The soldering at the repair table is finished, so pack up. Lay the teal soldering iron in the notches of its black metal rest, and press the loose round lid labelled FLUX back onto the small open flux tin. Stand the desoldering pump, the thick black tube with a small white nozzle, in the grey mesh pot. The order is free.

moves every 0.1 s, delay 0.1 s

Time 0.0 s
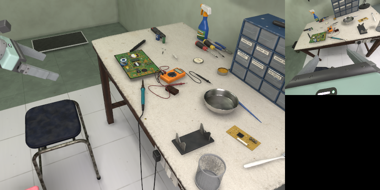C539 R422601411556566551557514419110e338557408

hold
R500502500
R500508500e500509500
R500517500e500517500
R500523500e501522500
R501527500e501524501
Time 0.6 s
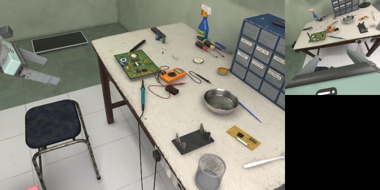C539 R422608411556566551557514419110e338563408

R501526500e501525501
R500519500e500520500
R500518499e499518499
R499521499e500520500
R500519500e500521499
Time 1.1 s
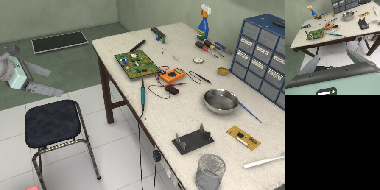C539 R422619411556566551557514419110e338572408

R500512500e499517499
Re499508499
R501501500
hold
hold
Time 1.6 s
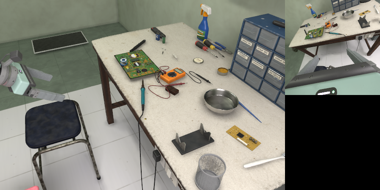C539 R422623411556566551557513419110e338579408

hold
R498511505500498500460
R498521509500496500460
R498523509500496500460
R500518506
R500510503499499500500
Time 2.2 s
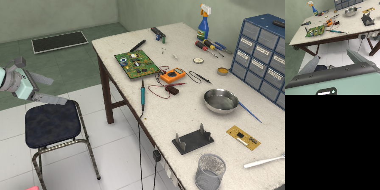C539 R421630414554566553561514422110e339582410

R500504501499499500460
R500500499500500500460
R500500500500500500460
R500500500500500500468
hold
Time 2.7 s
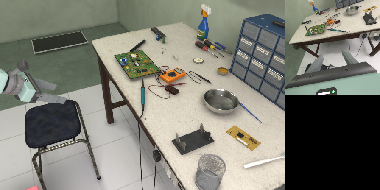C539 R421632415553566553562513422069e340584410

hold
hold
hold
B502500497
B509501490
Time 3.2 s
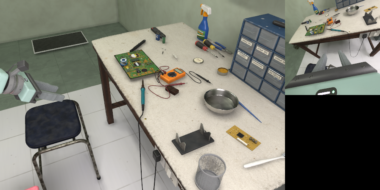C539 R421632415553566553562513422046e340584410

B519503479
B528505468
B537505457
R500500500 B545505448
B552506441
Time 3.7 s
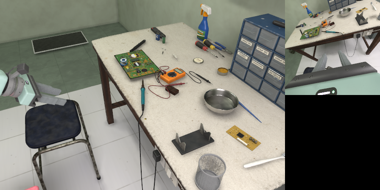C539 R426632408559566547552513416046e344584413

B557507435
B562507430
B565507426
B566506424
B565506424
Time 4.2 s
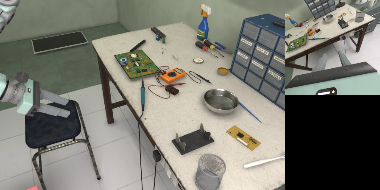C539 R435632393569566530528513405046e356584419

B564506426
B561507430
B557506435
B551506441
B545505448
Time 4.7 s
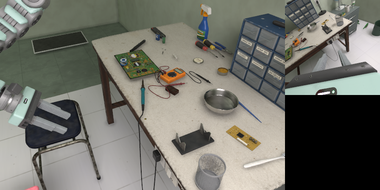C539 R438632375575566510501513401046e370584421

B537505457
B528504468
B518503478
B509501489
hold
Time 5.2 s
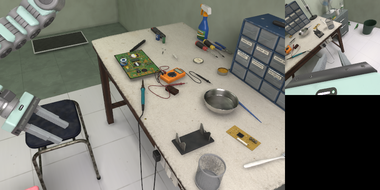C539 R438632366575566500488513402046e378584421

hold
hold
hold
R501500501500499500500
R506500509500495500500
R513501518499491500500
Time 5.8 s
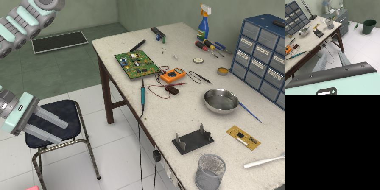C539 R438632366575566500489513402046e378584420

R521502531499485500500
R527503541499479501500e511499499
R530505545498476500500e514493497
R531506547498475500500e517493496
R531507547499475500500e519498495
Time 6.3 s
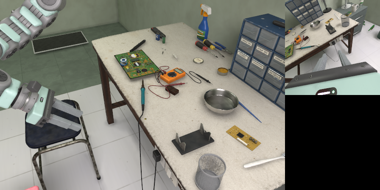C539 R450634382572566520518510402046e383583421

R531507546499475500500e523498493
R531509547499475500500e526501494
R530510547498475499500e528503495
R530511545498475499500e530504495
R529512544498475499500e536505494
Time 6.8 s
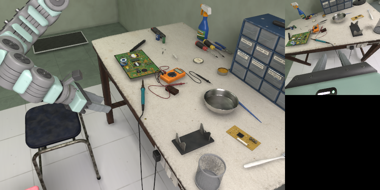C539 R466638407557567547559507419046e395583418

R531513542499476499500e540504493
R532514541499476499500e544505494
R532515540498476499500e550503495
R531516539498477499500
R529518540499477499500e552506502
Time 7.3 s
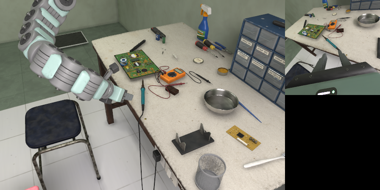C539 R483645430532568566588503453046e417586415

R527517542499478499500e552507507
R523517540498479499500e547504510
R517516535498482499500e541504512
R512513526499486499500e532502510
R508508518499490499500e521500507
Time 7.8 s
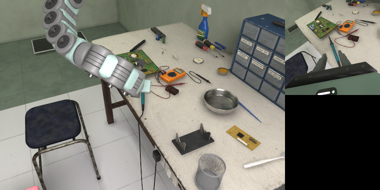C539 R495655451506569572600501490046e443589419

R504504510499495499500e511499505
R501502504500498500500
R500501501
hold
hold
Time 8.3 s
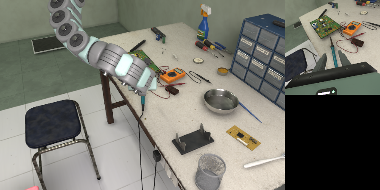C539 R498657456500569572600500500046e450589422

hold
R500511508
R501523515
R501530518
R501531513499500499460
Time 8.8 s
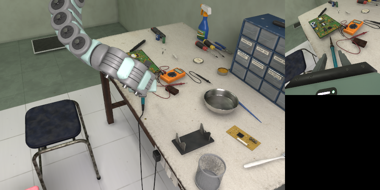C539 R498664461499569573600500500046e450592424

R500527509499499500460
R499520506499500500460
R500511501
hold
R501500500500500500461
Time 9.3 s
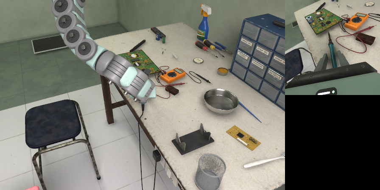C539 R498674464500569572600500501030e452598429

hold
hold
hold
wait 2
R500487499
R502474497500501500500
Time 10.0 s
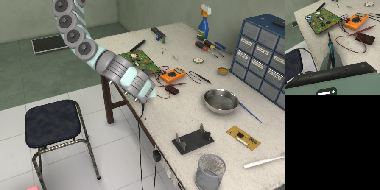C539 R498674464499569572600500501015e453598429

R506466489500506500500
R513462480500512500500
R517464472500516500500
R519469469500518500500
R520475467500519500500
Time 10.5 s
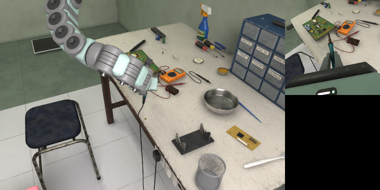C539 R502657457510571570599500486015e445590422

R519481468499519500500
R519485468499519500500
R518488468499519500500
R519491467499519500500
R519494467499519501500e494501497
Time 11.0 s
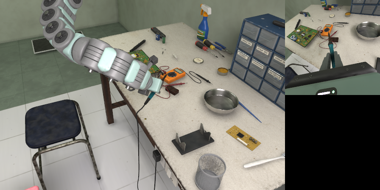C539 R513647440532572562588500453015e440584417

R518497467499519501500e495503498
R519498467498519500500e496501499
R519503466498519500500
R518506466499519501500
R518511467499518501500
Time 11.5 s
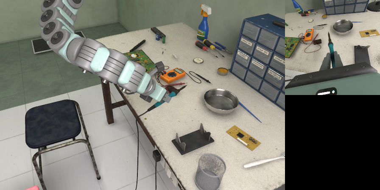C539 R522646422550573546567501426015e438585416

R517513469498517501500
R513513476498514500500
R509511483498510500500
R505508490499506500500
R503503495499503500500
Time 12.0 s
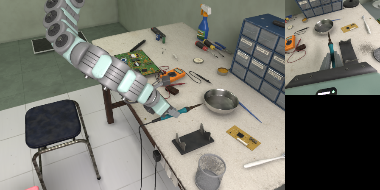C539 R530652408560574531545501411015e441587417

hold
hold
hold
hold
hold
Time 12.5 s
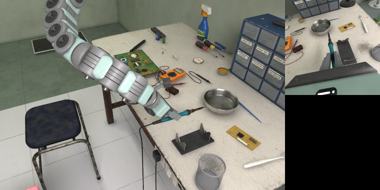C539 R531653407560574528543500410015e441588417

hold
hold
hold
hold
hold
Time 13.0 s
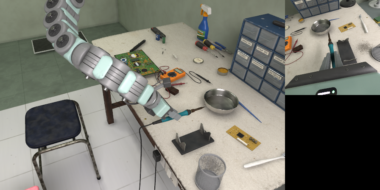C539 R531653407560574529543500410015e441588417

hold
hold
hold
hold
hold
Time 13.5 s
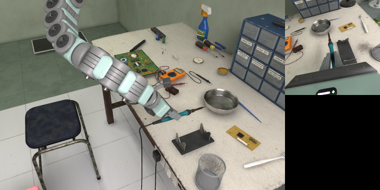C539 R531653407560574529543500410015e441588417

hold
R510502489
R520504479
R527504475
R524507474
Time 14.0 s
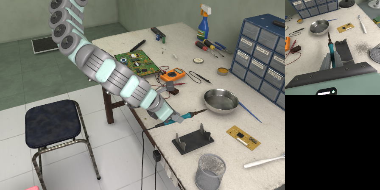C539 R535654403561574530543500410015e448587416

R521511477
R515518485
R506525493
R500525498
R499519499499500501520
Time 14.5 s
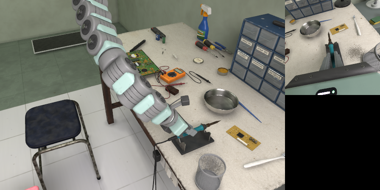C539 R544662394561574530543500410015e470583412

R500510499
hold
hold
hold
hold
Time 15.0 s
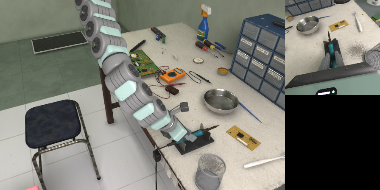C539 R544667394560574529543500410026e472583411

hold
hold
hold
hold
hold
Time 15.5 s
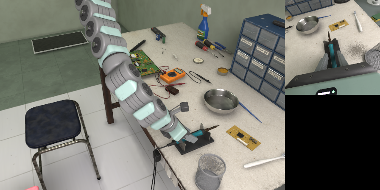C539 R544667394560574529543500410035e472583412

hold
hold
hold
hold
hold
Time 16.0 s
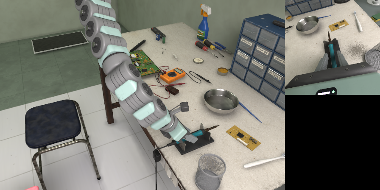C539 R544667394560574529543500410035e472583412

hold
hold
hold
hold
hold
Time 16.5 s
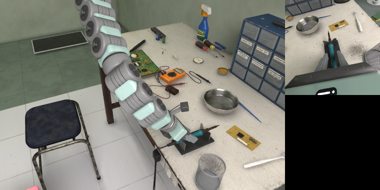C539 R544667394560574529543500410035e472583412

hold
hold
hold
hold
hold
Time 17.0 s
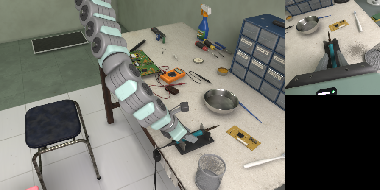C539 R544667394560574529543500410035e472583412

hold
hold
hold
R497487499e489501503
R495473499500500500503
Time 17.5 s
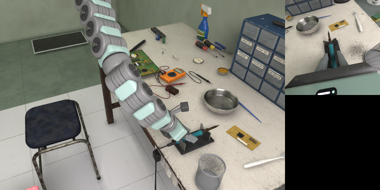C539 R544667394560574529543500410035e472583412

R493464505500499501500
R497462516500496502500
R502474536500492504500
R507488550500489505500
R508496556500488506500
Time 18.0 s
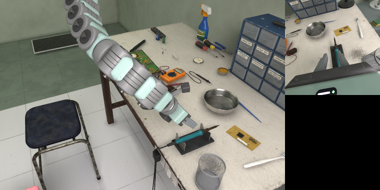C539 R542651401556577531548501412038e462581415

R508498555500488506505
R505500556500488505500
R502500557500488505503
R500500556500489505500
R500500556500489504500
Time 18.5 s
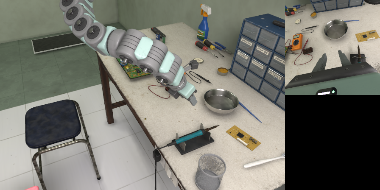C539 R545650430540583540565506424046e466582422

R498502556500489503500
R497502556500489503500
R495501555500489503500
R493501555499489502503
R491502555499490501500e505503519
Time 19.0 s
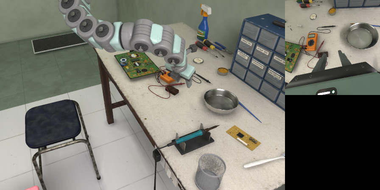C539 R544651460526585545578509439046e470584432

R489502555500490501500
R489502554500491501500
R489501554500491501500
R487501555500491500500
R485501553501491500500
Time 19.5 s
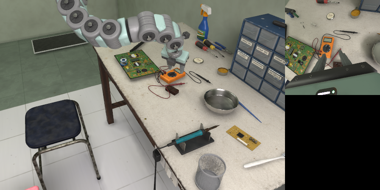C539 R538652489516587547588509453049e472587443

R483501552501492500500
R484500553501492499500e501506522
R482499553501493498500e500504521
R482498552501493498500
R481497552501494498500
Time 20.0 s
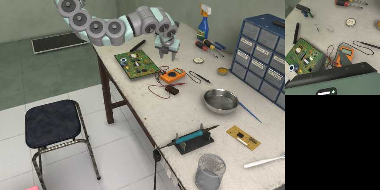C539 R529652517510586550594508467049e473591455

R480496552502494498500
R478496551503495497500
R478494550503495497500e496505522
R476493550503496497500e496503522
R476491549503496497500
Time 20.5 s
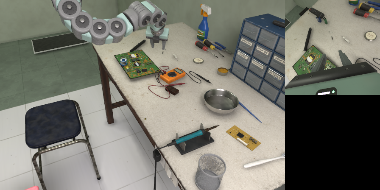C539 R518650545509584553597504477049e471594468

R474489549504497497500
R474488548504498497500
R473488547504499497500
R471488546505500496500e478512530
R469488545506502496500e464518534
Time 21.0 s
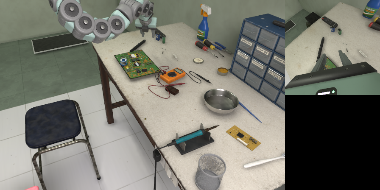C539 R504645571511581558598500481049e467597482

R468490543507505497500e452521538
R470499535508510497500e441521532
R471511522508514498500e432520520
R478526503506516499500e429517510
R488536489504515500500e433513507
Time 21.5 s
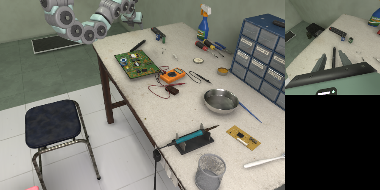C539 R488643590524572565595498468049e440607499

R494535484502512500500e447507506
R497526487501509500500e464502506
R500515492e478499507
R500508496500502500500
hold
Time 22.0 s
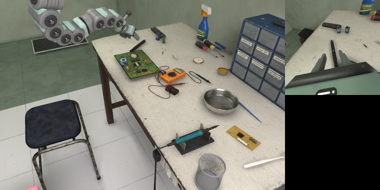C539 R484657585535570563587500451049e416610502

hold
hold
R504511505e498501512
R508523510500501500500e497501522
R507529513e501503522
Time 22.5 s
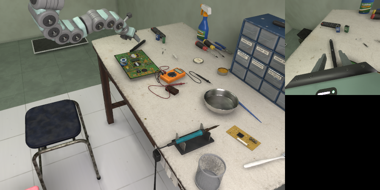C539 R486661586536569562587500450049e415610505

R506529510500500500460
R503526507500500500460
R502519504500500500460
R501511501
R501504499499500500460
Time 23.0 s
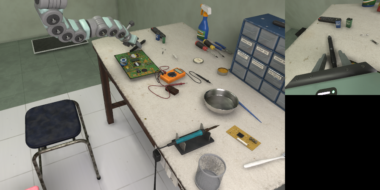C539 R488674591536569562586500450043e417613511

R499501499499500500461
hold
hold
hold
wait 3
R501487498
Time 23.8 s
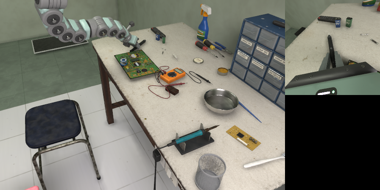C539 R488674590536570562586500450018e418613511

R503474494499499499500
R510468481497497495500e499493488
R517471466494496491500e504498473
R521474455493495489500
R522478452492494488500
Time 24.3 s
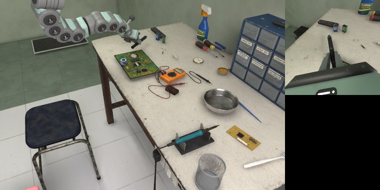C539 R491662582539570560588492453018e417611506

R523481450492494488500
R525480451492494488500e513498460
R525482451491494488500e515496461
R526481452490495488500e515494463
R527482453490495490500
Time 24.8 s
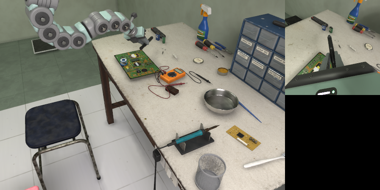C539 R503652556547570554588467466018e423610486

R528484453490495490500
R529484452490494490500
R527485452490494491500e515486467
R525485450490495491500e512484465
R521486449489495491500e506483466
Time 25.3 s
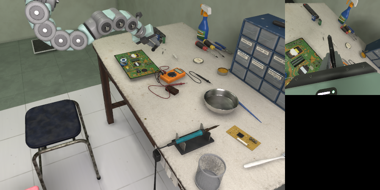C539 R519642529555569546582445485018e433602465

R515487447489495492500e501481467
R513487446489495492500e498479466
R512487445489495492500e496478466
R511487445488495492500e495477468
R509487445488495493500e493477471
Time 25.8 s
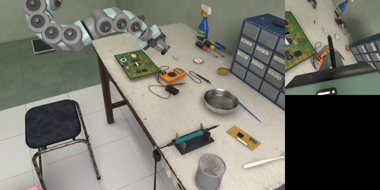C539 R527635503561569539574433503018e432594450

R508487445488494493500e492487480
R509487445487494493500e494492484
R509488445487495493500e495497487
R508489444486495494500e496493484
R508488445485494494500
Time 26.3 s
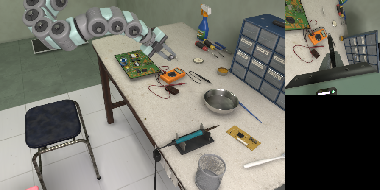C539 R531629473566569530564428527018e429587439

R510487445485494494500e501491482
R510489445485494495500e504497486
R512489445485494495500
R514490445485495496500
R516490445485495497500
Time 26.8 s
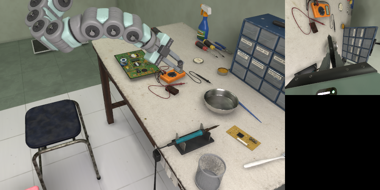C539 R536623444570569520552432553018e430583429

R517490445485495497500
R517491446484495497500
R517492446484495498500
R518491446484495498500
R517493445484495499500
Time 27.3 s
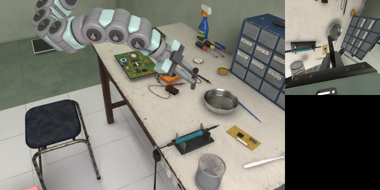C539 R545617415572568509541447574018e438578420

R517493446484495500500
R517493447484495500500
R516493448485495500500
R515494453486496500500
R512494464489497500500
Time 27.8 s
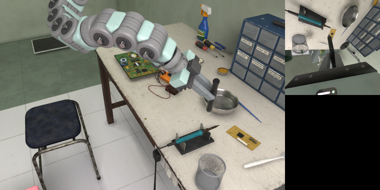C539 R554614387573568498532469590018e451575413

R508498476492499500500
R505499488495500500500
hold
hold
hold
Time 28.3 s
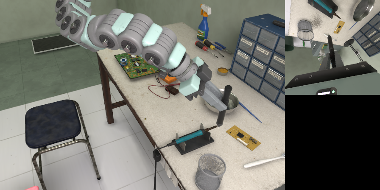C539 R558612375573567492529480594018e458573411

hold
B501503496
B506512486
B512525471
B518538457
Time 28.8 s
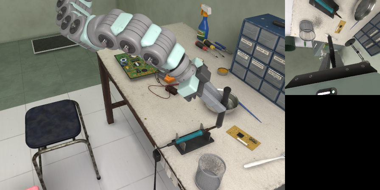C539 R557612373573568490532480593018e458573411

B523546447
B526550441
B527551440
B525548444
B520541452
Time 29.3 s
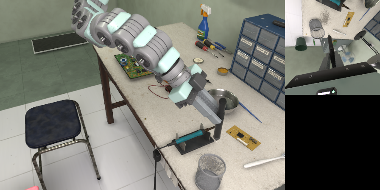C539 R550612360569568475550480584018e462573418

B515530464
B509518478
hold
hold
hold
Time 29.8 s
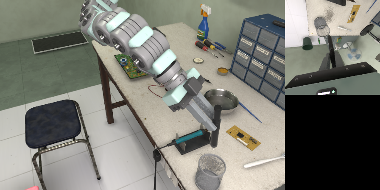C539 R547612355566568468558480579018e464573422

hold
hold
R498507490497499501500
R495515481495498502500
R496528483496498502500
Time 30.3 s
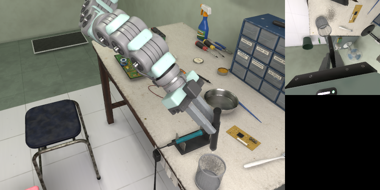C539 R546614352566567467557482580018e465573421

R497541491497499502500
R498548498
R498547499499501501500
R499542501
R499534501
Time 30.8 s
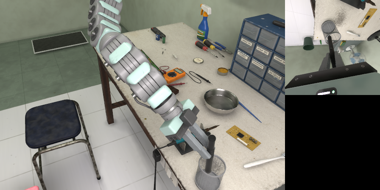C539 R545635348566567466556486581018e470582422

R498525500
R500517500500500500519
R501508500
hold
hold
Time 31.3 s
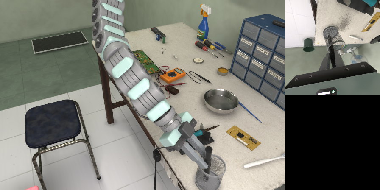C539 R545645348566567466556486581018e473587423

hold
hold
hold
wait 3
R492490504
R483478509500500500503
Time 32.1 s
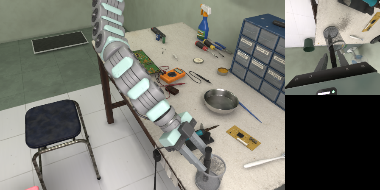C539 R545645348566567466557486581037e473587423

R475471515501500500500
R476469523503501499504
R486473535507502496500
R498483548512504493521e469496517
R508491554516505492500e476499519
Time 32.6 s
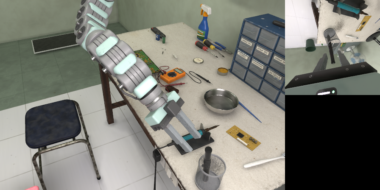C539 R535631358566568467559482579041e455585429

R513495557517506492534e484503519
R514497556518506492500
R514500557519506493518
R514500556519505494500
R513501557519505494500
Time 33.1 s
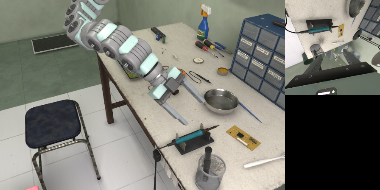C539 R541628390571567480563451559086e446586441

R513501556519506495500
R514502555519506495500e498508519
R515504556519506496500e501509520
R514504556519506497500
R514503556519506498500
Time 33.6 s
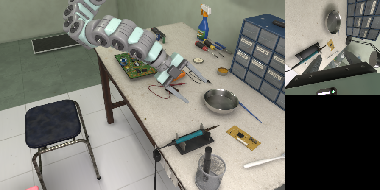C539 R548629419575566493564430532086e446591452

R512506556520505499500
R513506556520505499500
R514507555519506499500e510515525
R513508555519506501500e510513525
R512508555519505502500e512514526
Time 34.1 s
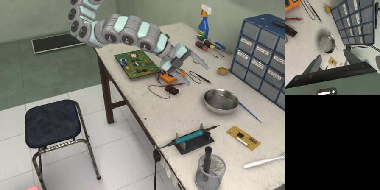C539 R554632445576565505565424502086e449598463

R513507554519505502500e514514528
R512510554519505503500e513513529
R511511554519506503500e513512530
R512511553518506504500e514512530
R512511553518505505500e515511530
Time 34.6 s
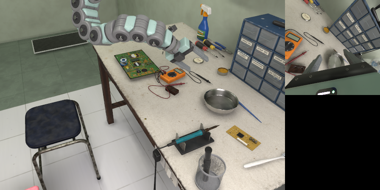C539 R561637474574564520567432470086e456605478

R512512553518505505500e515510530
R511514554518505506500e514508530
R510515554517505507500e514507531
R511514553517505508500e515505531
R511515553517505508500e515504531
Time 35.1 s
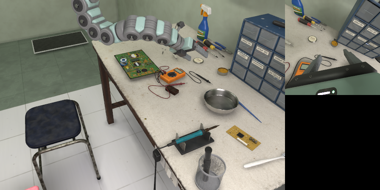C539 R567644502570563533568453444086e464610494

R512516553516506508500e515503531
R511518553516506509500e515503531
R511517551515505509500
R510517547514504509500
R508514538511504508500
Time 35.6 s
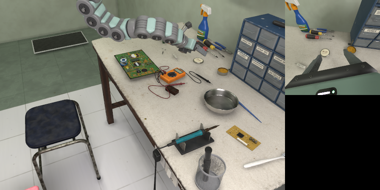C539 R573653531564562545567484427086e472611511

R506509526508503505500
R503506514505501503500
R501503505
R501500500
hold
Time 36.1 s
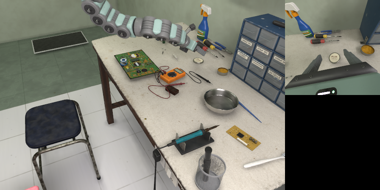C539 R575658544560561551565500424086e477611518

R501500499500501500500
hold
hold
R506511504
R512522509e511507496
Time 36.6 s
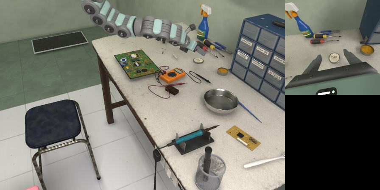C539 R576658544561561551564500423086e477611519

R513528511e513509495
R511529508500500500460e512508496
R507526507500500500460e509507497
R504520503499500500460e506506497
R500511501
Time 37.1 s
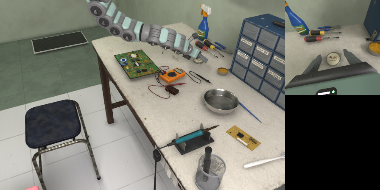C539 R581672548561561551564500423083e482615517

R500503500500500500460
R500500500500500500460
R501500499500500500460
R501500500500500500490
R500500500500500500490
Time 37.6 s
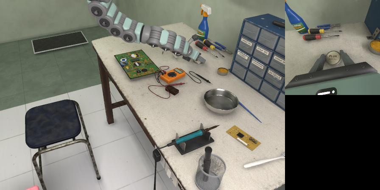C539 R582674548560561551565500424059e483616516

R500500500500500500490
hold
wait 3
R500487500
R500473498500501500500
R501465488500507500500
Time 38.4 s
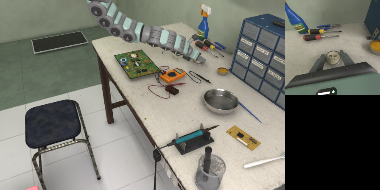C539 R582672548560561551564500424059e483615517

R502465476501513500500
R502471466500516500500e487489511
R503478462500518500500e488490510
R502487460500519500500e489491513
R501493460500520500500e491492514
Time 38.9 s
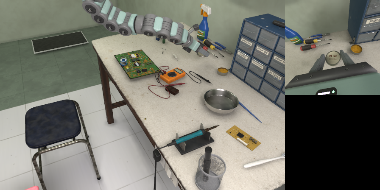C539 R583656535570562536546500411059e477609523

R501499461500520500500
R502504464500518500500
R501508471500514500500
R500509479499511500500
R500506489
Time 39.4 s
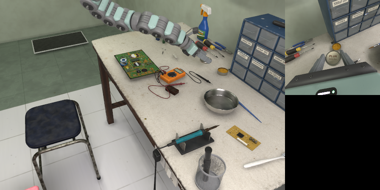C539 R584655516578561513516501401059e475606528

R500503495500503500500
hold
hold
hold
R513502501499500503500
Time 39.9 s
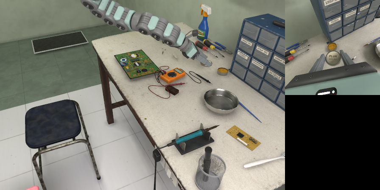C539 R584657513579561508510500401059e475606530

R527505502499500506500e535493499
R541506503499500508500e550490496
R544509504500500510500e556488492
R545508504500500510500
R540510503499500509500
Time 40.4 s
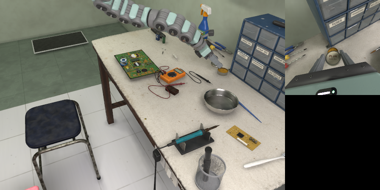C539 R601661514570571507509500400059e494602528

R527514503500499506500
R515516501
R504516500
R500512500
R495508501500500500500
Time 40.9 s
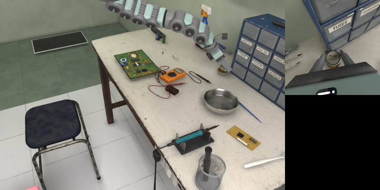C539 R612667515566575507510500401059e510600522

R494504500
R494501500500500498500
R496501500500500497500
R496501500500500496500
R497501500500500496500
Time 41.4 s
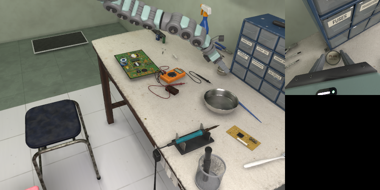C539 R609669515568573507510500401059e507602522

R497501500501500495500
R497502500501500495500
R497502499500500494500
R497501499500500494500
R497502500500500495500
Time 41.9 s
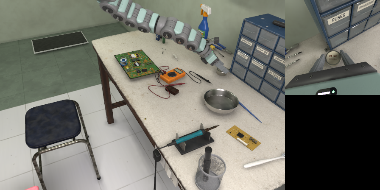C539 R608669515575566508510500401059e501606523

R498502499500500496500
R500500499500500497500
R500499499
hold
hold
R501502500
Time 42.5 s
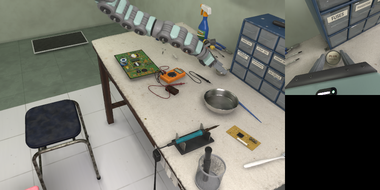C539 R607670515578562508510500401059e497609522

R500505500
R500506500
R499507500
R499509500
R499509500500500501500
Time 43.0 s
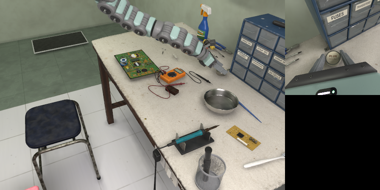C539 R607670515579561508510500401059e497609521

R499509500
hold
hold
hold
R499504500
R499500500
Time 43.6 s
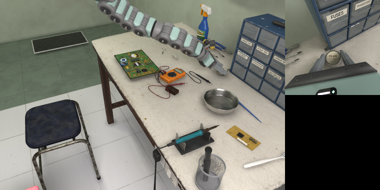C539 R607671515579561508510500400059e497610521

R499495500
R499490500
R500489500
R501492500
R500496500
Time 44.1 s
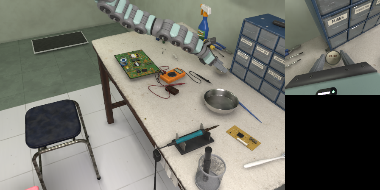C539 R607667515578562508510500400059e497608523

hold
hold
hold
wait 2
R500506500
R500510500
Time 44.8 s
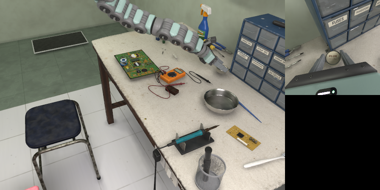C539 R607667515578562508510500401059e497608523

R500510499
R501506499500500500518
hold
hold
R500500500
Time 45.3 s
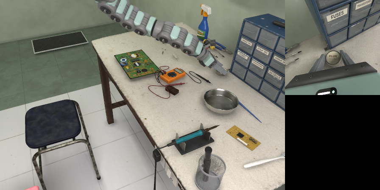C539 R607671515578562508510500401059e498609521

hold
hold
hold
hold
R496489500
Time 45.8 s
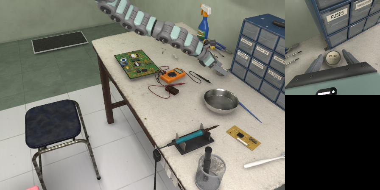C539 R607671515578562508510500401077e498609521

R491476500500500500503e489493510
R487466499
R484462499500500500507
R482457498
R481455498e485480517
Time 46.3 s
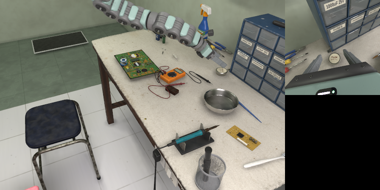C539 R601655514578561508510500401084e493604527

R480459498e486481514
R482464498500500500504e488482511
R487471498e492485508
R491481499e494490505
R496491500e498495503
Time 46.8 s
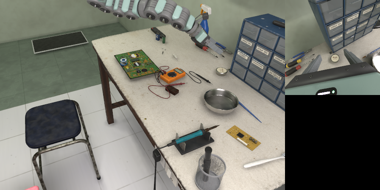C539 R592636513578562508510500400088e486594534

R499497500e499499501
Re500501500
hold
hold
hold
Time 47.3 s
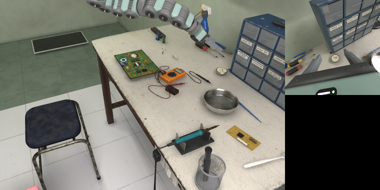C539 R591635513578562508510500401088e485593535

hold
hold
hold
hold
hold
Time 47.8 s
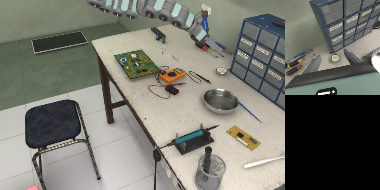C539 R591635513578561508510500401088e485593535

done
